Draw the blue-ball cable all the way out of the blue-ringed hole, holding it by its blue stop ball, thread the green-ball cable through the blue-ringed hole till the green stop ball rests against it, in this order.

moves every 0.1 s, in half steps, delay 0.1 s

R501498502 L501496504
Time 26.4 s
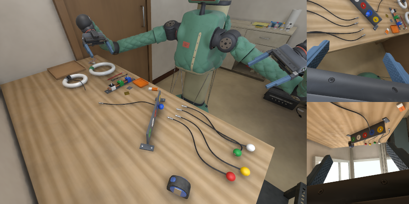C540 R431573441551561439571511570110e410610579 L606570377420561501477468592110e727623424

R501492502 L501492504
R501480504e502486493 L499480502e501476498
R499464504e501470496 L499464502e501460498
R499450504e500458492 L501450504e501446496
R501450504e501460489 L501448504e503446495
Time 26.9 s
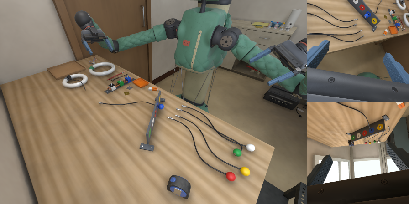C540 R431568441551561439571511570110e410606579 L606565377420560501477468592110e728620424

R501450502e501458489 L501448502e501444496
R499448502e502456491 L499448502e501444496
R499450502e502456491 L499450504e501446498
R501452502e502456491 L499450504e501446498
R501454504e502456493 L501452504e501448498
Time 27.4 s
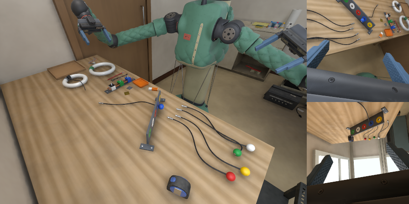C540 R431555441551561439571511570110e410594578 L606552378420560501477468592110e728607423

R499458504e501460496 L501458502e500454500
R499468504e503468497 L501468502e501464502
Re503486495
L499494504
hold
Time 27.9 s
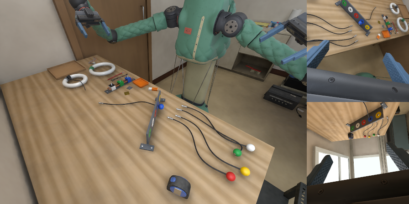C540 R432548441551561439571511570110e410584579 L606545377420561501477468592110e727599424

hold
hold
L491502505498502501460
L477510506498504499460
L456524506495506497460
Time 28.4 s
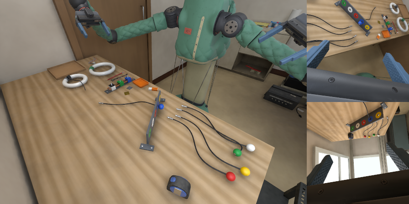C540 R432548441551561439571511570110e410585579 L605546378420560502478469592110e727599424

L438536507493508498500
L424546509491510498465
L416552511491512498500
L411552510491512498500
L415550509491512498500
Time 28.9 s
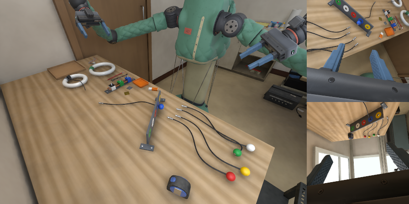C540 R431548441551561439571511570110e410585579 L586558379422563505486475596052e728590420

L432540509493510498500
L450532508493506498500e499418475
L460526505494504500500e480476474
L460526505496506499500e449552467
L443536505494508500500e415602455
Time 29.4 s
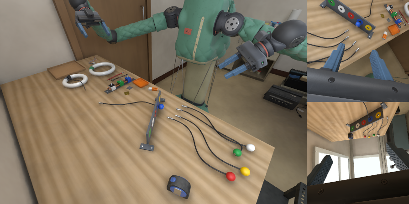C540 R431548441551561439571511570110e410585579 L570568380424565507493481598052e727572414

R500498500 L427544506491510498500e401604451
L415550509491512498500
L413550510491512496500
L414552512491512496500
L412554512491512496500
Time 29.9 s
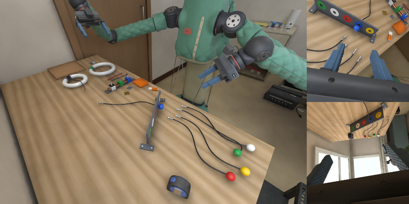C540 R431548441551561439571511570110e410585579 L550581381427567510502487599052e705594403

L415556509491512498500
L415560509491512498500
L422564510491512496500
L427570512491512496500
L441570510491510498500
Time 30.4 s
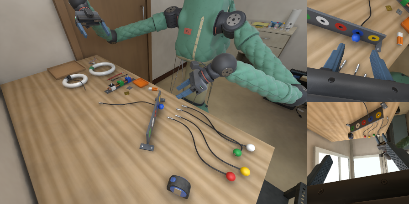C540 R431548441551561439571511570110e410585579 L526600384430570514515496599052e678611397

L451568512491510498500
L467550509493508498500
L479534506
L490514503498502501500
L499504502
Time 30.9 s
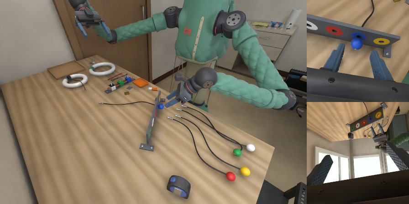C540 R431548441551561439571511570110e410584579 L517612385432572514520500598052e672617398

hold
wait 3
L502496501
L502494501
L502494501
hold
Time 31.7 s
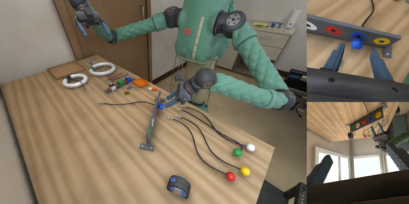C540 R431548441551561439571511570110e410585579 L517612385432572514521500598052e671617398

hold
L495506504
L485516504
L474528505
L471536506499500498500
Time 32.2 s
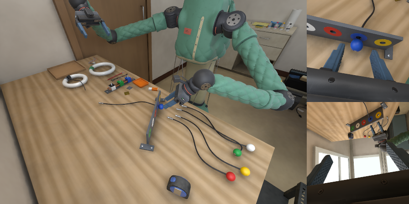C540 R431548441551561439571511570110e410585579 L515616386432572514521500598052e669619398

L473532506
L480522503
L490510503
hold
hold
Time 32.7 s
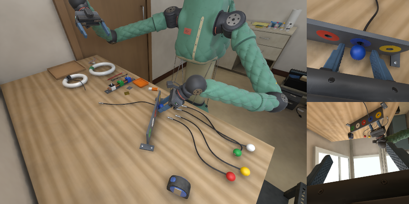C540 R431548441551561439571511570110e410585579 L510622387432572514521500598052e665622399

hold
L502498501500500500460
L502498501500500500460
L502496501500500500460
L501496502500500500471
hold
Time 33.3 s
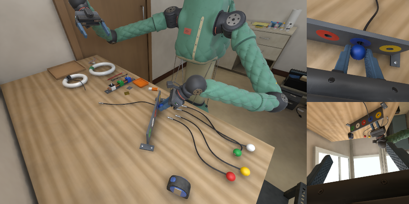C540 R431548441551561439571511570110e410585579 L510622387433572514521500598029e665622399

hold
hold
L516494498
L531492493
L553486489501500502500
L570482484
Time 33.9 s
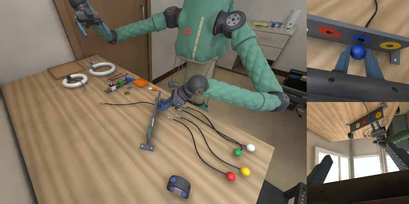C540 R431548441551561439571511570110e410585579 L514621386433572514521500598029e671620400

L586474474
L594470465
L597466460
L600466457e575458514
L600464455
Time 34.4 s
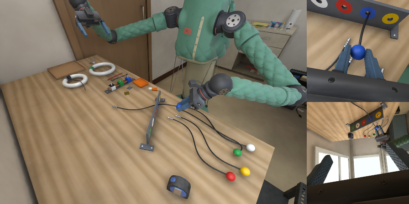C540 R431548441551561439571511570110e410585579 L534615378432572514521500598029e689611402

L600464455
L600462455
L598464458
L598464458
L598464458
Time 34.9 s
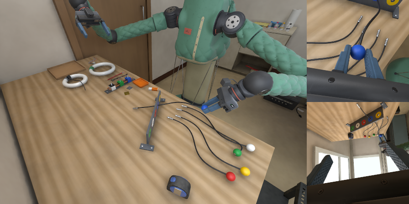C540 R432548441551561439571511570110e410585579 L560606366432572515521500598029e711594407

L589468463
L581472469
L573476473
L568478477
L559470479500498500500
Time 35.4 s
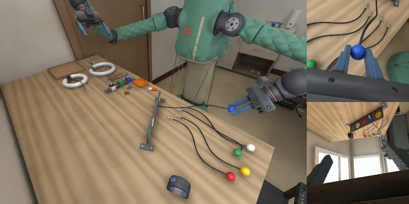C540 R432548441551561439571511570110e410585579 L583599356432572515521500598029e728571414

L545462481500496500500
L517458487500494500500
L490460494500492500500e478602488
L473464499500492500500e463638479
L468464498500492500500e453616474
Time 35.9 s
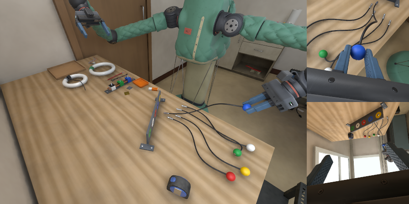C540 R431548441551561439571511570110e410585579 L589590351432572512517500599029e731560416

L465458500498492501500e443600468
L454440498498488501500e422610460
L443428495500484500500e396614448
L436424493500484500500e393580443
L434424494500484500500e403540444
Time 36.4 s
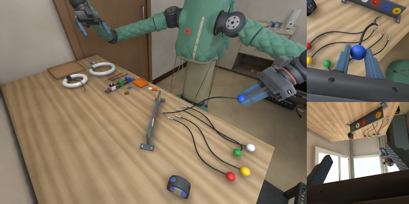C540 R431547441551561439571511570110e410585579 L579578349431572505507500600029e716586408

L434420494498482501500e405514443
L431414492498482501500
L426412489499482502500
L424414488501480502500
L420422481500480500500
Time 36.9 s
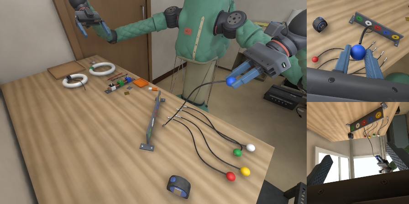C540 R431548441551561439571511570110e410585579 L560557346431572494492500600029e692589394

L418432473498480501500
L411446465498478501500
L411462456498478501500
L411478448498480501500
L417492442499480502500
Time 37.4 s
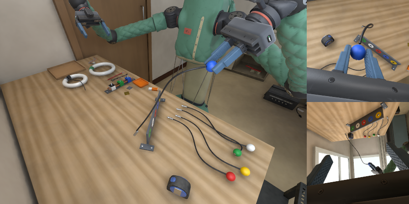C540 R431548441551561439571511570110e410584579 L538542338433572482474500596029e664583382

L418504438499480502500e401502486
L422510437498482501500
L422512437498482501500
L421512435498482501500
L419514433500482500500
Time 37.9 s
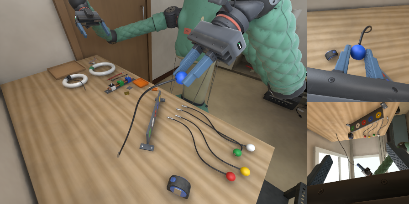C540 R431548441551561439571511570110e410584579 L516542322437572471458500591029e641580378

L424518436500482500500
L438538451498482501500
L466568476498482501500
L504592505499486502500e510564514
L535596530499492502500
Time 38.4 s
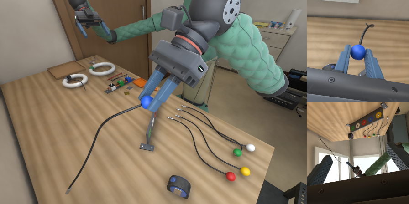C540 R431548441551561439571511570110e410584579 L498551309443572461444500583029e625579378

L551594542500496500500
L552590546500496500500
L548594547
L543596544502498499500
L543600542502496499500
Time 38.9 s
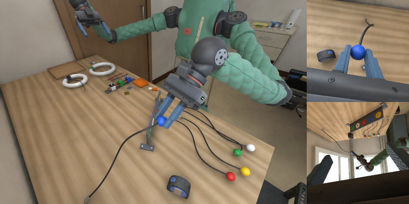C540 R431548441551561439571511570110e410584580 L508575318444571457440501580029e642595383

L540600539
L539598537500498500500
L537600535500496500500
L534598534
L534600534500498500500
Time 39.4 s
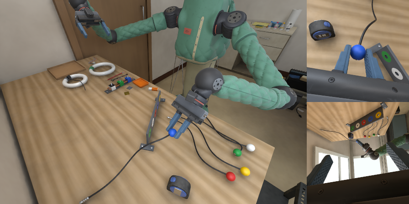C540 R431548441551561439571511570110e410584579 L519605329446572456437500578029e663610392

L529588529500498500500
L523580523
L517560516
L511542509
L506524507
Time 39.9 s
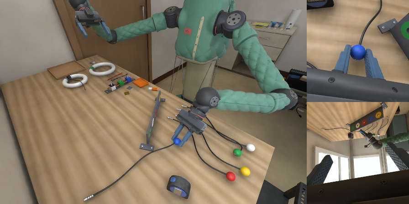C540 R431548441551561439571511570110e410585579 L525626335446572455436500577029e672616398

L503508503
hold
hold
hold
hold
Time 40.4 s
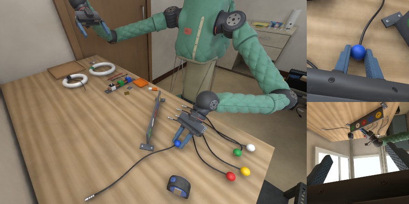C540 R431548441551561439571511570110e410585579 L526628335446572455436500577029e673616398

hold
L499496502
hold
hold
L501496502
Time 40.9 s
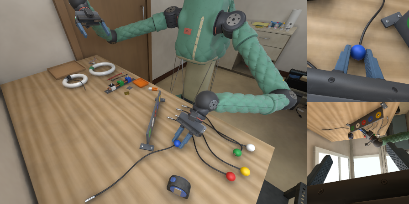C540 R431548441551561439571511570110e410585579 L526628335447572455436500577029e672616398

hold
hold
hold
hold
hold
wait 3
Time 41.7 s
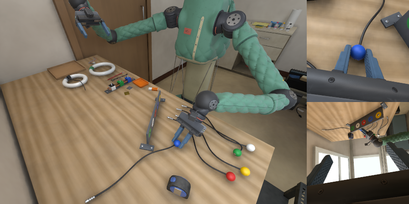C540 R431548441551561439571511570110e410585579 L525628335447572455436500577029e672616398

hold
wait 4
R506502500499500502460 L501496502500500500514
R513508494499498504460
R526518489498498507460
R536526481497496511500 L502496501
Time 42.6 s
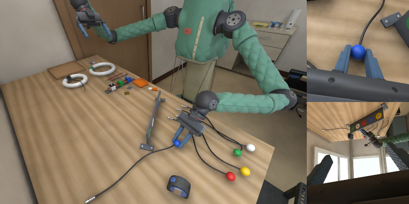C540 R433549440550562439570513570100e410585579 L525628335447572455436500577029e672616398

R547536474496494514460 L503484503
R554542470497494518462 L505468505
R557546467495494518500 L511442509
R560544469495494518500 L514418515
R560546469495494520500 L520402526500506500500
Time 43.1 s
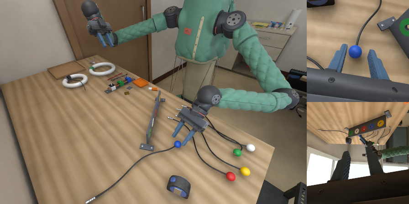C540 R448562431543566439563526573032e413590572 L527618337446572455436500577043e673613396

R559546467495494520500 L525404539502514499500
R559548467495494518500 L527430551502524499500
R557548467495494518500 L526460557499534498500
R559548467495492520500 L523482560499538498500
R559546467495492520500e513514459 L523494558500538500500
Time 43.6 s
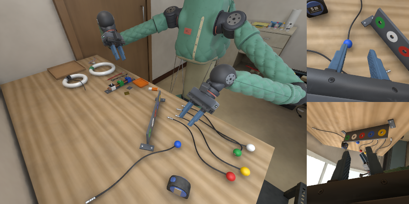C540 R461573423536570438554538575032e415594565 L533603347440572466452501588043e681605395

R557546467495494520500 L521502559502538499500
R557546467495494520500 L521504559501540498500
R558546469495494518500 L518506557501540498500
R557548467495494518500 L520508557502538499500
R557546467495494520500 L520506557502538499500
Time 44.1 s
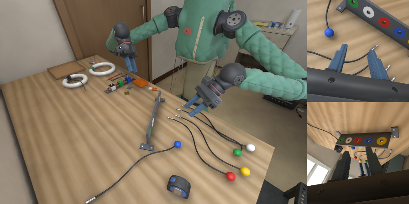C540 R477586413527573437542550576032e418597555 L539604362433573489484501599043e692599398

R559546467495492520500 L523506558500538500500
R559546467495492518500e522516452 L523506558500538500500
R558546469495494518500 L523508558501538498500
R555544468495494518500 L521514559501538498500
R556544470495494518500 L516524558499536498500
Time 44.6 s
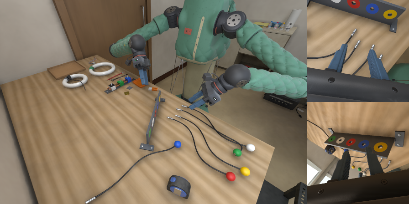C540 R494601403517575436525560576032e425602541 L545607378434574515522500598043e700597401

R549538474494496516500 L506542552499530498500
R542530478496496514500 L498556544502524499500
R527520486498496509500e515504473 L492552529
R516510491499498504500 L492534515500504500500
R506502498499500502500 L495516505
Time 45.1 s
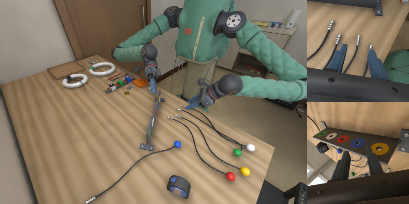C540 R503608397512574434516564575032e429605534 L545619386438574526538499593043e699601403

hold
hold
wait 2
R501496502
R499494504
hold
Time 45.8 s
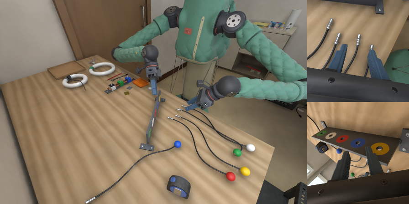C540 R503609397511574434516564575032e430605533 L545620387438574526538500592043e699602403

R499494504
hold
hold
L499502504500502500482
L497508505500506500500
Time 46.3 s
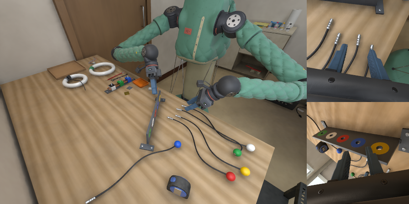C540 R503608397511574434516564575032e430605533 L545620387438574526538500592043e699602403

L495518505500512500500
L493524506500516500500
L493526506498514501500
L495524505498512501500
L497520505
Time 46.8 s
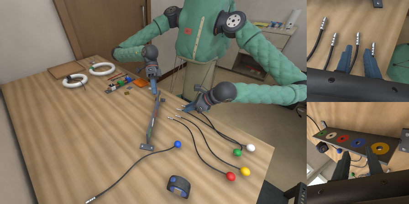C540 R503608397511574434516564575032e430605533 L543627387441574532548500588025e696605403

L499512502
hold
L501498502
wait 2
L501498502500500500476
hold
L499500502
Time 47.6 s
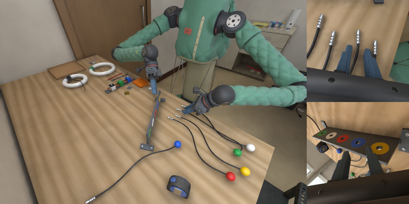C540 R503608397511574434516564575032e430605533 L543629388442574533550500587025e695607403

hold
L499500504
hold
hold
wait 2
L497488503
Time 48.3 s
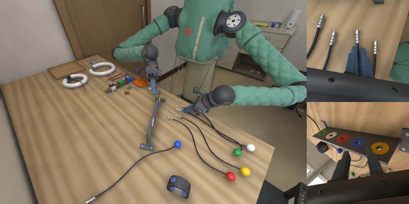C540 R503608397511574434516564575032e430605533 L543629388442574533550500587004e695607403

L492476502500496500500
L479454498500492500500
L465442493500490500500
L443448489500488500500
L427468485500488500500
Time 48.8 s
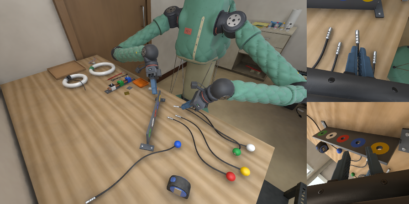C540 R503608397511574434516564575032e430605533 L538620386440574530545500589004e691606401

R499498502 L424484490498490501500
L434492496498494501500
L454496505
R503496503 L469498507
L485498506
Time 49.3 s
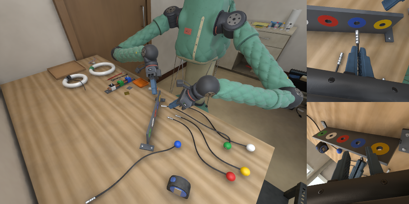C540 R503608397511574434516564575032e430605533 L521618384438574527540500592004e675611396

hold
hold
hold
R498502499 L495494504
R496508495 L490492503
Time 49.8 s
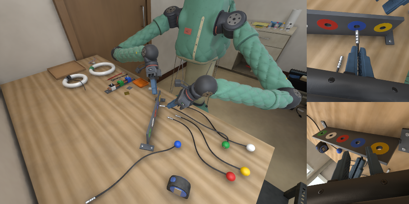C540 R503608397511574434516564575032e430605533 L520618385438574527540500592004e673612396

R496516487 L488494503
R495522481 L487496504
R496524478 L483496507
R494526479 L477496508
R494526479e509508489 L473496508
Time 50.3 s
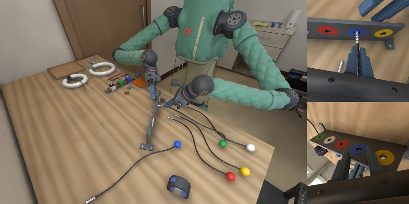C540 R502614392511574434516564575032e432607532 L516618385438574527540500592004e669613395

R495526481 L471496508
R496518487 L475496507
R498510492 L479496508
R499504496 L490496507
hold
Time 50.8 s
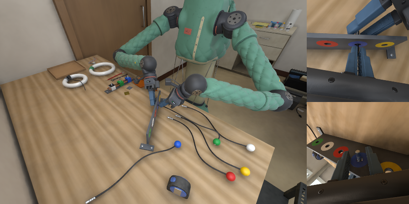C540 R501620388511574434516564575032e433609530 L510618387438574527540500592004e663614394

L499496502
hold
hold
hold
hold
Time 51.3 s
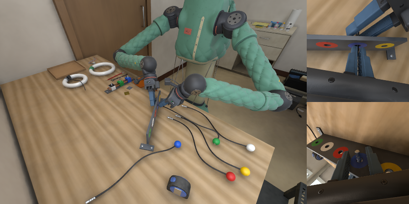C540 R501620388511574434516564575032e434609530 L510618387438574527540500592004e662614394

hold
hold
R499496502501500502468
hold
R501496502
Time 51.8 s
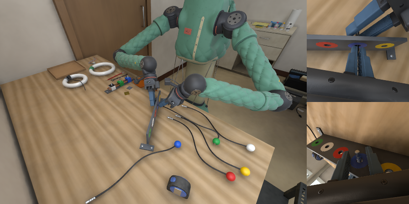C540 R501620388510575434516564575027e434609530 L510618387438574527540500592004e662614394

hold
hold
hold
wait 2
L501498502500500500536
hold
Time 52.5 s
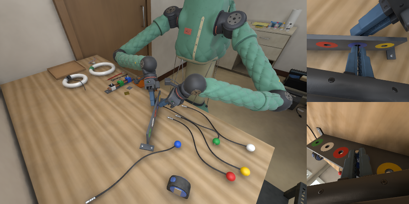C540 R501620388510575434516564575008e434609530 L510618387438574527540500592004e662614394

hold
hold
hold
hold
hold
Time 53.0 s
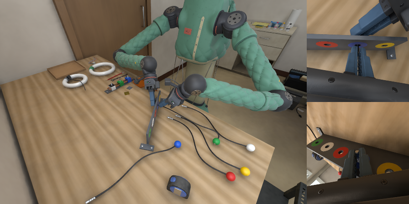C540 R501620388510575434516564575008e434609530 L510618387438574527540500592025e662614394

hold
hold
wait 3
R493496504 L501490504
R481496507 L503482503
R460496511 L510466499
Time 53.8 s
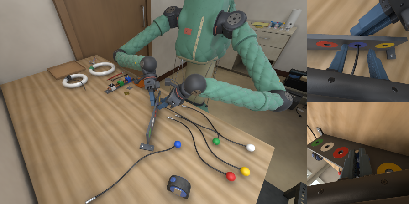C540 R500620388510575434516564575008e433609530 L510617387438574527540500592040e662614394

R435498514 L522446498
R417498515e474488541 L534432495
R406498514499500502500e474484541 L548424493
R399500510499500504500e477484536 L554424491
R396502506501502504500e480484531 L556432491
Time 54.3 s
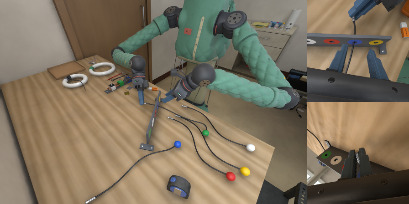C540 R481620391510575434515564575008e426605541 L519602385438574526539500592040e669606391

R395502504502502506500e482484526 L543450492
R395502504500500506500e484484523 L528468496
R393502505500500506500 L516480500
R393500505500502506500
R393500505502502506500
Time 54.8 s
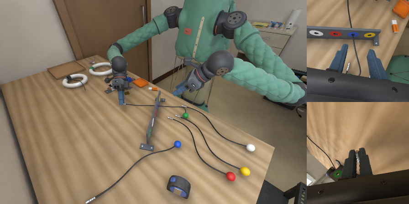C540 R456622391507575435512565575008e422601548 L527593383438574526540500592040e674602391

R396502506502502506500e491484511
R404504506500500506500
R419506506
R429508505
R440508507
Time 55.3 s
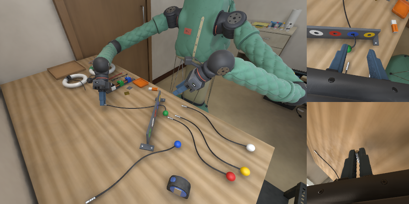C540 R429623392503576435510565576008e419598554 L527593383438574527540500592040e675601391

R450508506
R460506505
R474502503500500500500
R487500504
hold
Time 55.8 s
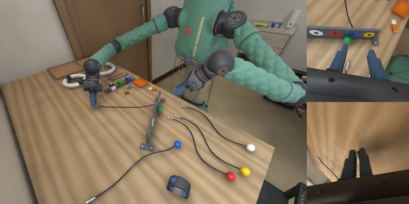C540 R418626393504576435509564576008e419598555 L527593383438574527540500592040e675601391

hold
R497496503
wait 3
R497496503
hold
hold
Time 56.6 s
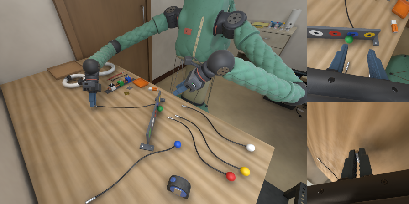C540 R418626393504576435509564576008e419598555 L527593383438574527540500592040e674601391

hold
hold
hold
hold
hold
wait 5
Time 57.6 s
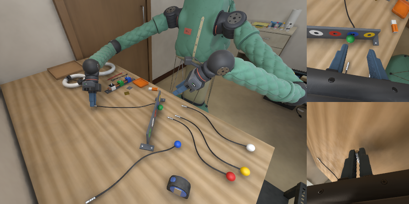C540 R418626393504576435509564576008e419598555 L527593383438574527540500592040e674601391

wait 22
R495496504
R493496504
R490496503
R490496503e501494489
Re501496489
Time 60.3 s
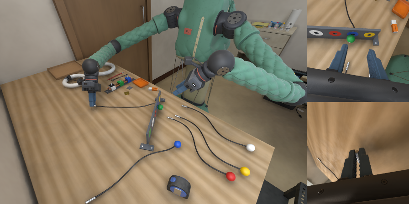C540 R417626393504576435509564576008e419598555 L527593383438574527540500592040e675601391

R493496504
R495498504
hold
hold
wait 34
R501496502500500500500
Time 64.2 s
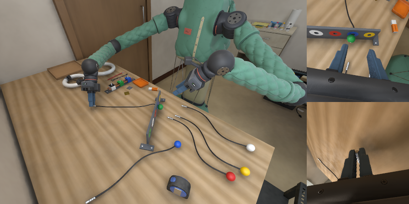C540 R417626393504576435509564576008e418597555 L527593383438574527540500592040e674601391

hold
hold
hold
R497496503500502500514
hold
hold
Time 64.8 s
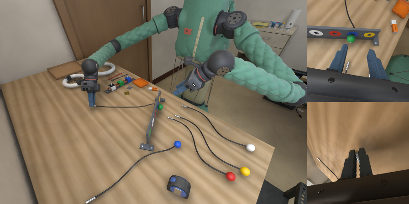C540 R417626393505576435510564576009e418597555 L527593383438574527540500592040e674601391

hold
hold
R501496504
hold
R499486511499500502500
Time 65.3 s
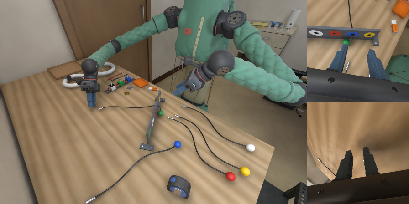C540 R417626393504576435510564576022e418597555 L527593383438574527540500592040e675601391

R495472520
R495450533
R497430542
R497412549e484468523
R496404551e482460526
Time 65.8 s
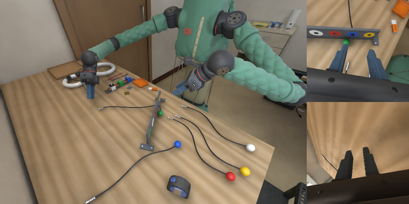C540 R416612401503576435509565576022e415592562 L527593383438574527540500592040e675601391

R497402549e484460523
R497412542
R498434532
R500460521
R501482510
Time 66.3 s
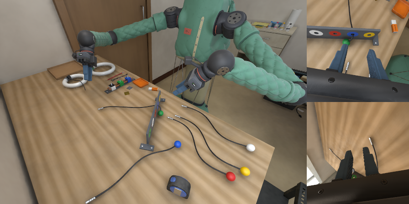C540 R415594410503576435509565576022e411584568 L527593383438574527540500592040e675601391

hold
hold
R499496504
hold
hold
R504502499503500503504
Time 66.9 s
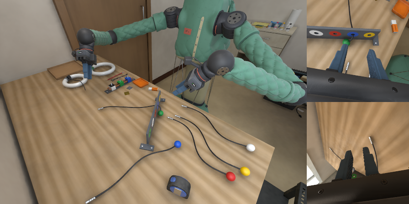C540 R415592411503576435509565576022e411583569 L527593383438574527540500592040e675601391

R507508494507500509500
R511516489513500515500
R514522484519502522500
R517528479522502527500
R519530478525500528500
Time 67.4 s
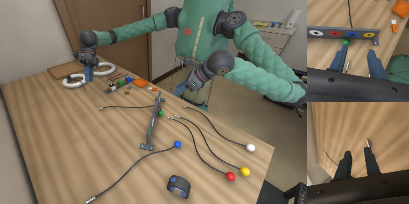C540 R417596408495581442503558581026e412581563 L527593383438574527540500592040e675601391

R519532478525500528500e514480425
R517530479525502530500e516476425
R517528481525502530500
R517526481525500528500
R517528479525500528500
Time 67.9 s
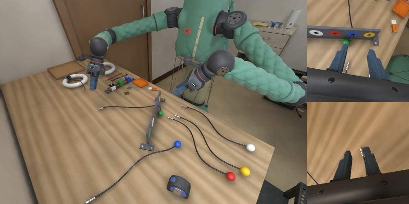C540 R421605402473588461491538592026e414575547 L527593383438574527540500592040e675601391

R517526479525502530500
R519528478525502530500
R517530479525500528500e536486419
R515536479524500526500e537492425
R512544482522500525500e540502427
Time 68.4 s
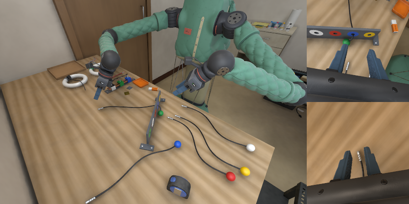C540 R426613396450584481485513598026e421571529 L527593383438574527540500592040e674601391

R505554488516500518500e533518447
R495556495e522528469
R492548500501500502500e515528481
R497532503
R501514504
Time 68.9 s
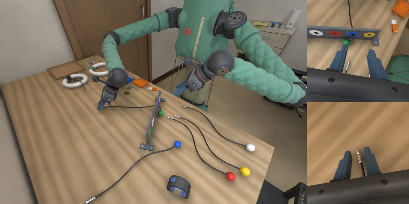C540 R426628392439579491484499599026e426574520 L527593383438574527540500592040e674601391

hold
R500496500
hold
R501496502500500500474
hold
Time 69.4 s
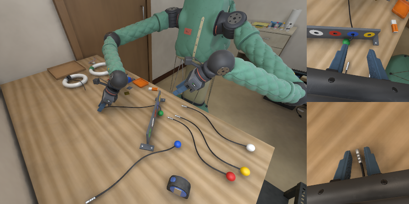C540 R426629392439579490484500599026e427575520 L527593383438574527540500592040e674601391

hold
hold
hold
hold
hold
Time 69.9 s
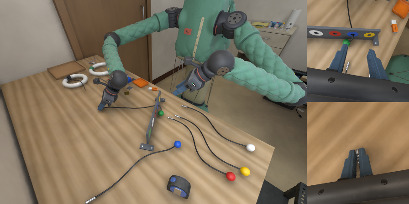C540 R426629392439579490484500599008e427575520 L527593383438574527540500592040e674601391

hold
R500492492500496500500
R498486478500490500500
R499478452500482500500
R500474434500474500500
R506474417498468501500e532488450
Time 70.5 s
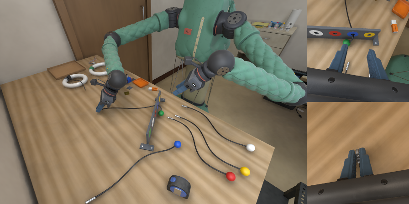C540 R426626385440579485475499597009e428573517 L527593383438574527540500592040e674601391

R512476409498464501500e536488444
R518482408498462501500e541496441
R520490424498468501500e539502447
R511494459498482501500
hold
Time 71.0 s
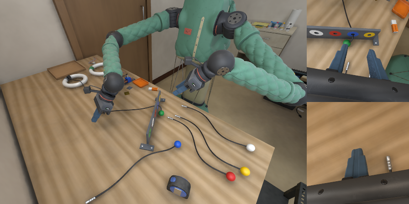C540 R429623363447579469448499586000e435570506 L527593383438574527540500592040e674601391

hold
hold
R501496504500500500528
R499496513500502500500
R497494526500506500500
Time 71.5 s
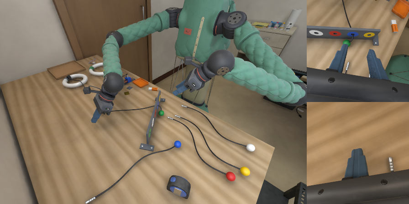C540 R429623363447578468448499585000e435570506 L527593383438574527540500592040e674601391

R494494545499512498500
R492492560499516498500
R490496567501518498500
R491502565501518498500e486506523
R495520543501512498500
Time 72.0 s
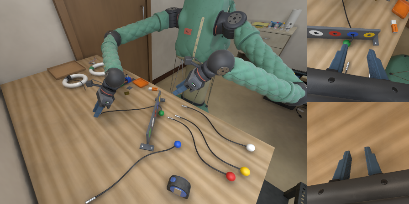C540 R428622376445579475458500591028e430570513 L527593383438574527540500592040e674601391

R498532521
R502534508500502500500
R499522504
R499508504
R501500504
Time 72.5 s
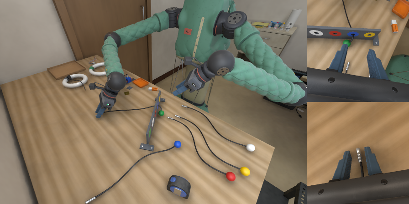C540 R427629380444580477462500593028e429574516 L527593383438574527540500592040e674601391

hold
hold
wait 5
R501498502500500500472
hold
hold
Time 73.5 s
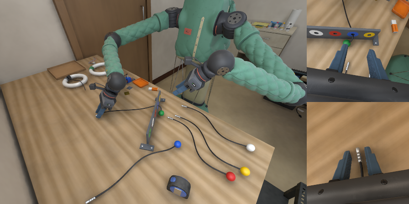C540 R427629380444580477462500593028e429574516 L527593383438574527540500592040e674601391

R501498502
hold
hold
hold
hold
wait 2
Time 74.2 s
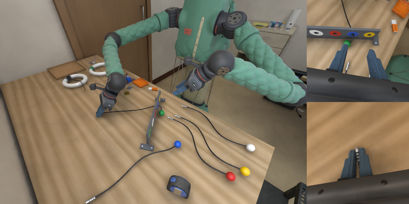C540 R427629380444580477462500593008e429574516 L527593383438574527540500592040e674601391

hold
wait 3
R498492494500498500500
R498484480500492500500
R502474456500484500500
R506468438500476500500
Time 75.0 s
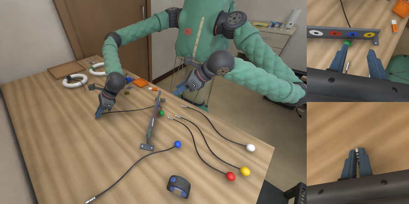C540 R427628377445580475459500591008e430573515 L527593383438574527540500592040e674601391

R513470421498470501500e537488446
R521476413498466501500e543490440
R530484413499466498500e551498436
R534490414499464498500e556508432
R540492414498464501500e559506436
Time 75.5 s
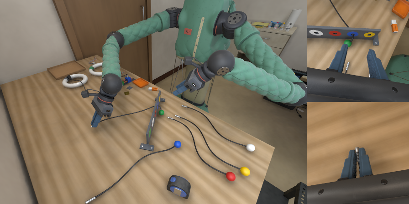C540 R432623355454580462436500576008e437570503 L527593383438574527540500592040e674602391

R547496416498464501500e565508434
R553498421498466501500e568512437
R559500421498464501500e573514436
R562504424498464501500e579514432
R565504428498466501500
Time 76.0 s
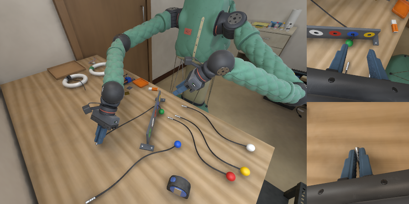C540 R445623333469580449415500552008e450570489 L527593383438574527540500592040e674601391

R565508436498468501500
R566512440498468501500
R555512451498474501500
R549512459500478500500
R532508472500484500500
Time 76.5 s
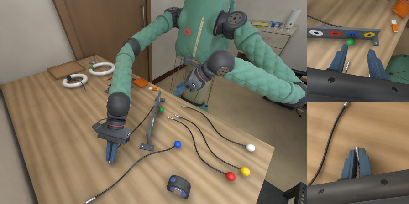C540 R462628315485580442403500525008e471573475 L527593383438574527540500592040e674601391

R522504481498490501500
R509500493
R504498501
hold
hold
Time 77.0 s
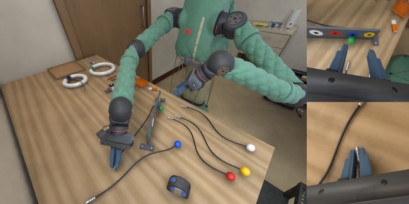C540 R465629312487580441402500521008e475574472 L527593383438574527540500592040e674601391

hold
hold
R499496504
R498496501
R498494499
R498494499
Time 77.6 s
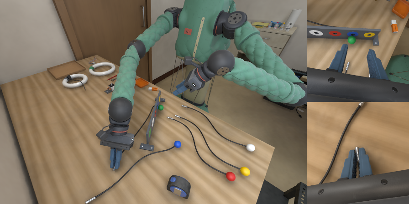C540 R465629311487580441402500521008e477574471 L527593383438574527540500592040e674601391

R495494497
R495494497
R497494497
hold
hold
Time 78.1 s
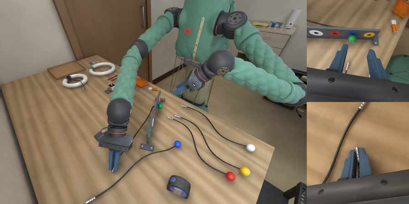C540 R464629310488580441402500521008e480574469 L527593383438574527540500592040e674601391

hold
R498494507
R500494508
R501496510
R503496512
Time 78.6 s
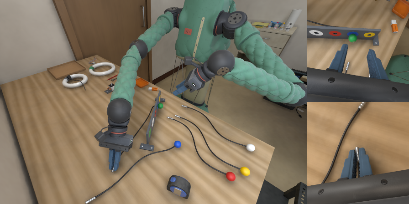C540 R464629310487580441402500521008e479574470 L527593383438574527540500592040e674601391

R504494513
R505494511
R503494510
hold
hold
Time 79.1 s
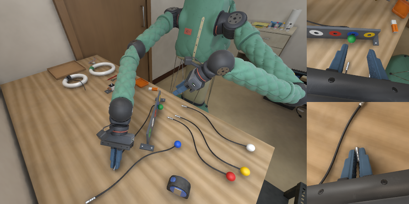C540 R465629312487580441402500521008e476574472 L527593383438574527540500592040e674601391

hold
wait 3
R502496508
R503498510
R503498510
hold
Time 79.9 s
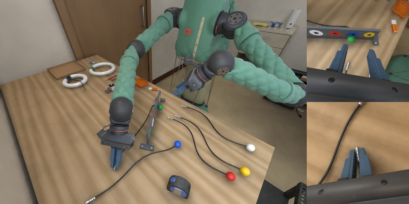C540 R465629312487580441402500521008e475575472 L527593383438574527540500592040e674601391

hold
hold
hold
hold
R500492506
hold
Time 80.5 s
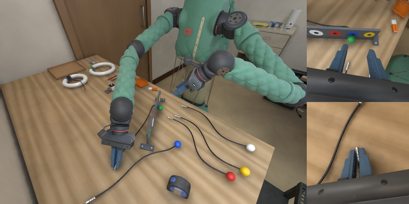C540 R465629313487580441402500521008e474575473 L527593383438574527540500592040e674601391

R500494506
hold
hold
hold
hold
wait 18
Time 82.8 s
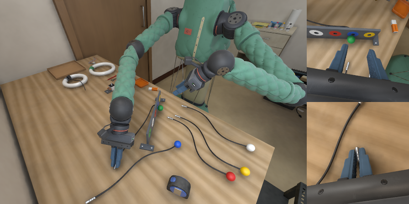C540 R465629313487580441402500521008e474575473 L527593383438574527540500592040e674601391

hold
hold
hold
hold
R502494506500500500512
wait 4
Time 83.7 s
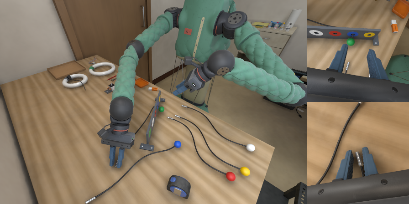C540 R465629313487580441402500521020e474575473 L527593383438574527540500592040e674601391

hold
R501492504
R500482506e526492482
R500466508e519486486
R496442516e503480495
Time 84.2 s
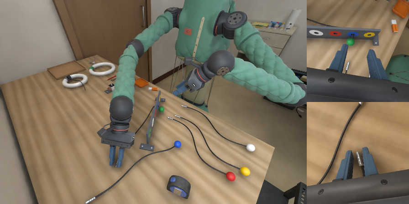C540 R465626313487580441402500521020e472573473 L527593383438574527540500592040e674601391

R494426522e490474503
R479414537e469470515
R472414549e456472527
R467416553e455474531
R472428547e466478526
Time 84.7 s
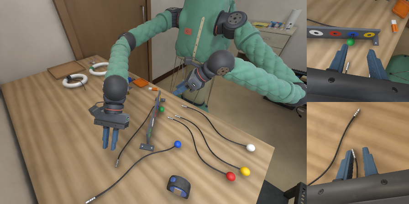C540 R461608321487580441402499521020e461566480 L527593383438574527540500592040e674601391

R479446535
R488468524
R495484512
hold
hold
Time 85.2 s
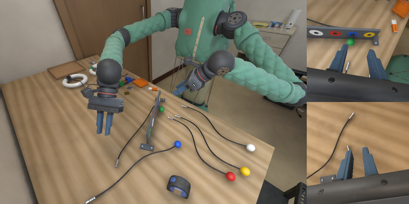C540 R457599327487580441402500521020e452561487 L527593383438574527540500592040e674601391

R499496504 L501496504
hold
R499496504500500500505
R502500501
R507508496500498500500
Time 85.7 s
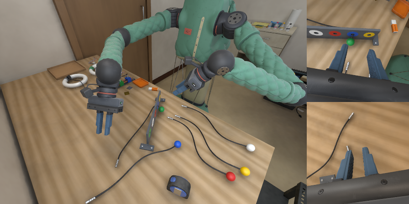C540 R457599327487580441402500521020e452561487 L527593383438574527540500592040e674601391

R515524486500496500500 L499498502
R522540475499494498500
R528554467499494498500
R531562464498494501500
R530566467498494501500
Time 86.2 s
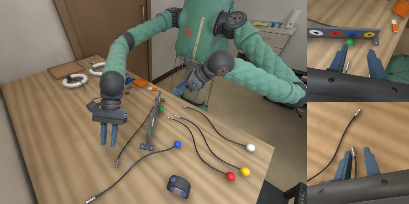C540 R463611320491580441401501516025e461567480 L527593383438574527540500592040e674601391

R524566475500494500500e575534456
R515558486e564530463
R506550498e547530476
R501540504498500501500e537528483
R499526504
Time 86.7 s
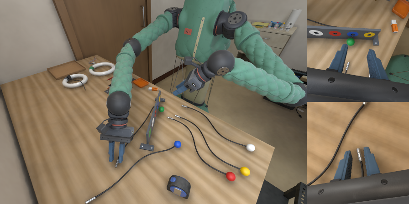C540 R466627315492580440401501513025e469574476 L527593383438574527540500592040e674601391

R501512504
hold
R501496504
hold
R499496504500500500475
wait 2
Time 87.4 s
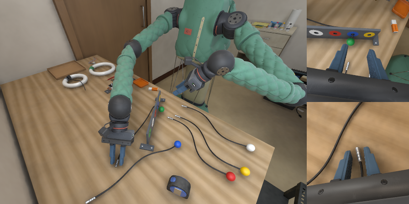C540 R466629315492580440401500513025e469575476 L527593383438574527540500592040e674602391

hold
hold
hold
hold
R508486498500498500500
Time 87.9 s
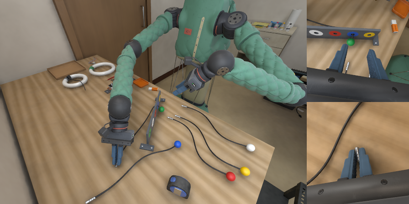C540 R466629315492580440401500513008e469575476 L527593383438574527540500592040e674602391

R516480489500496500500
R530478481500492500500
R539482477499486502500
R545486477499484502500 L501496502
R548490478498484501500
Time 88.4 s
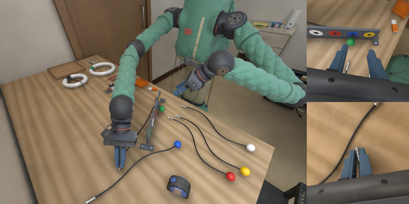C540 R471626311496580440400500507008e476574471 L527593383438574527540500592040e674602391

R543494482498486501500
R536496486500490500500
R529496492500492500500 L499496504
R526496497498494501500
R513498503498496501500
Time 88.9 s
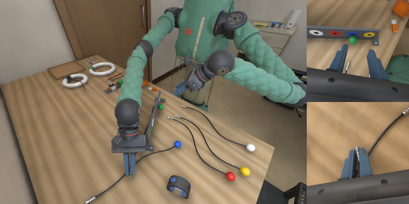C540 R482626305503580440400500496008e488573465 L527593383438574527540500592040e674601391

R510500507
R505502511498498501500
R502504514
R502502514
R502500514
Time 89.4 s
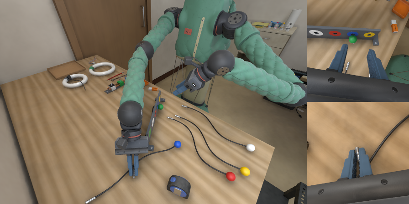C540 R484628305504580440400500493008e488574466 L527593383438574527540500592040e674601391

R501496510
hold
hold
hold
hold
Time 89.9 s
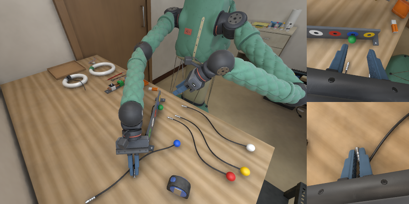C540 R484629306504580440400500493008e486575467 L527593383438574527540500592040e674601391

hold
R502494508500498500510
R502494508500498500509
hold
R500494506
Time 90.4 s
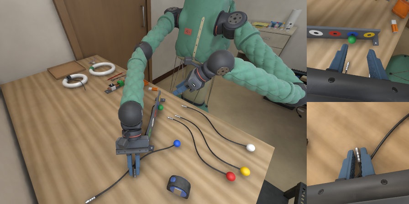C540 R484629306504580440400500492018e486575467 L527593383438574527540500592040e674601391

hold
hold
R500486508
R500474508
R496454509
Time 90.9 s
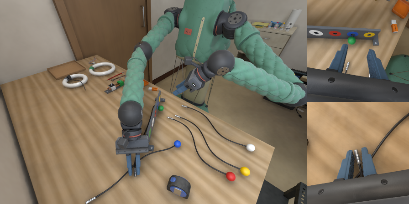C540 R484628306504580440400500492017e486575467 L527593383438574527540500592040e674601391

R492432515e504468493
R477420527e477464506
R456418543
R447422554
R445428557
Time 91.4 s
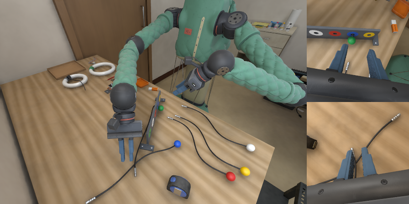C540 R478611312504580440400499493017e474568472 L527593383438574527540500592040e674601391

R457440547
R472458533
R486476518
L501498502
hold
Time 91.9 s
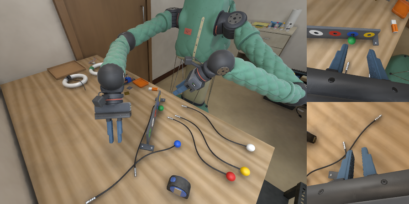C540 R469600320504580440400500492017e460565480 L527593383438574527540500592040e674601391

R499496504 L501496502
hold
hold
R501496504 L499496504
hold
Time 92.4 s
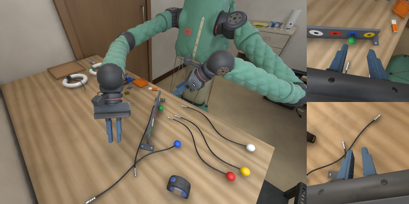C540 R469600320504580440400500492017e460565481 L527593383438574527540500592040e674601391

hold
hold
hold
hold
hold
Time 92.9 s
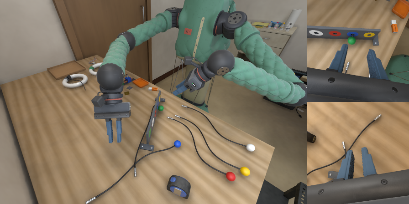C540 R469600320504580440400500492017e460565481 L527593383438574527540500592040e674601391

done
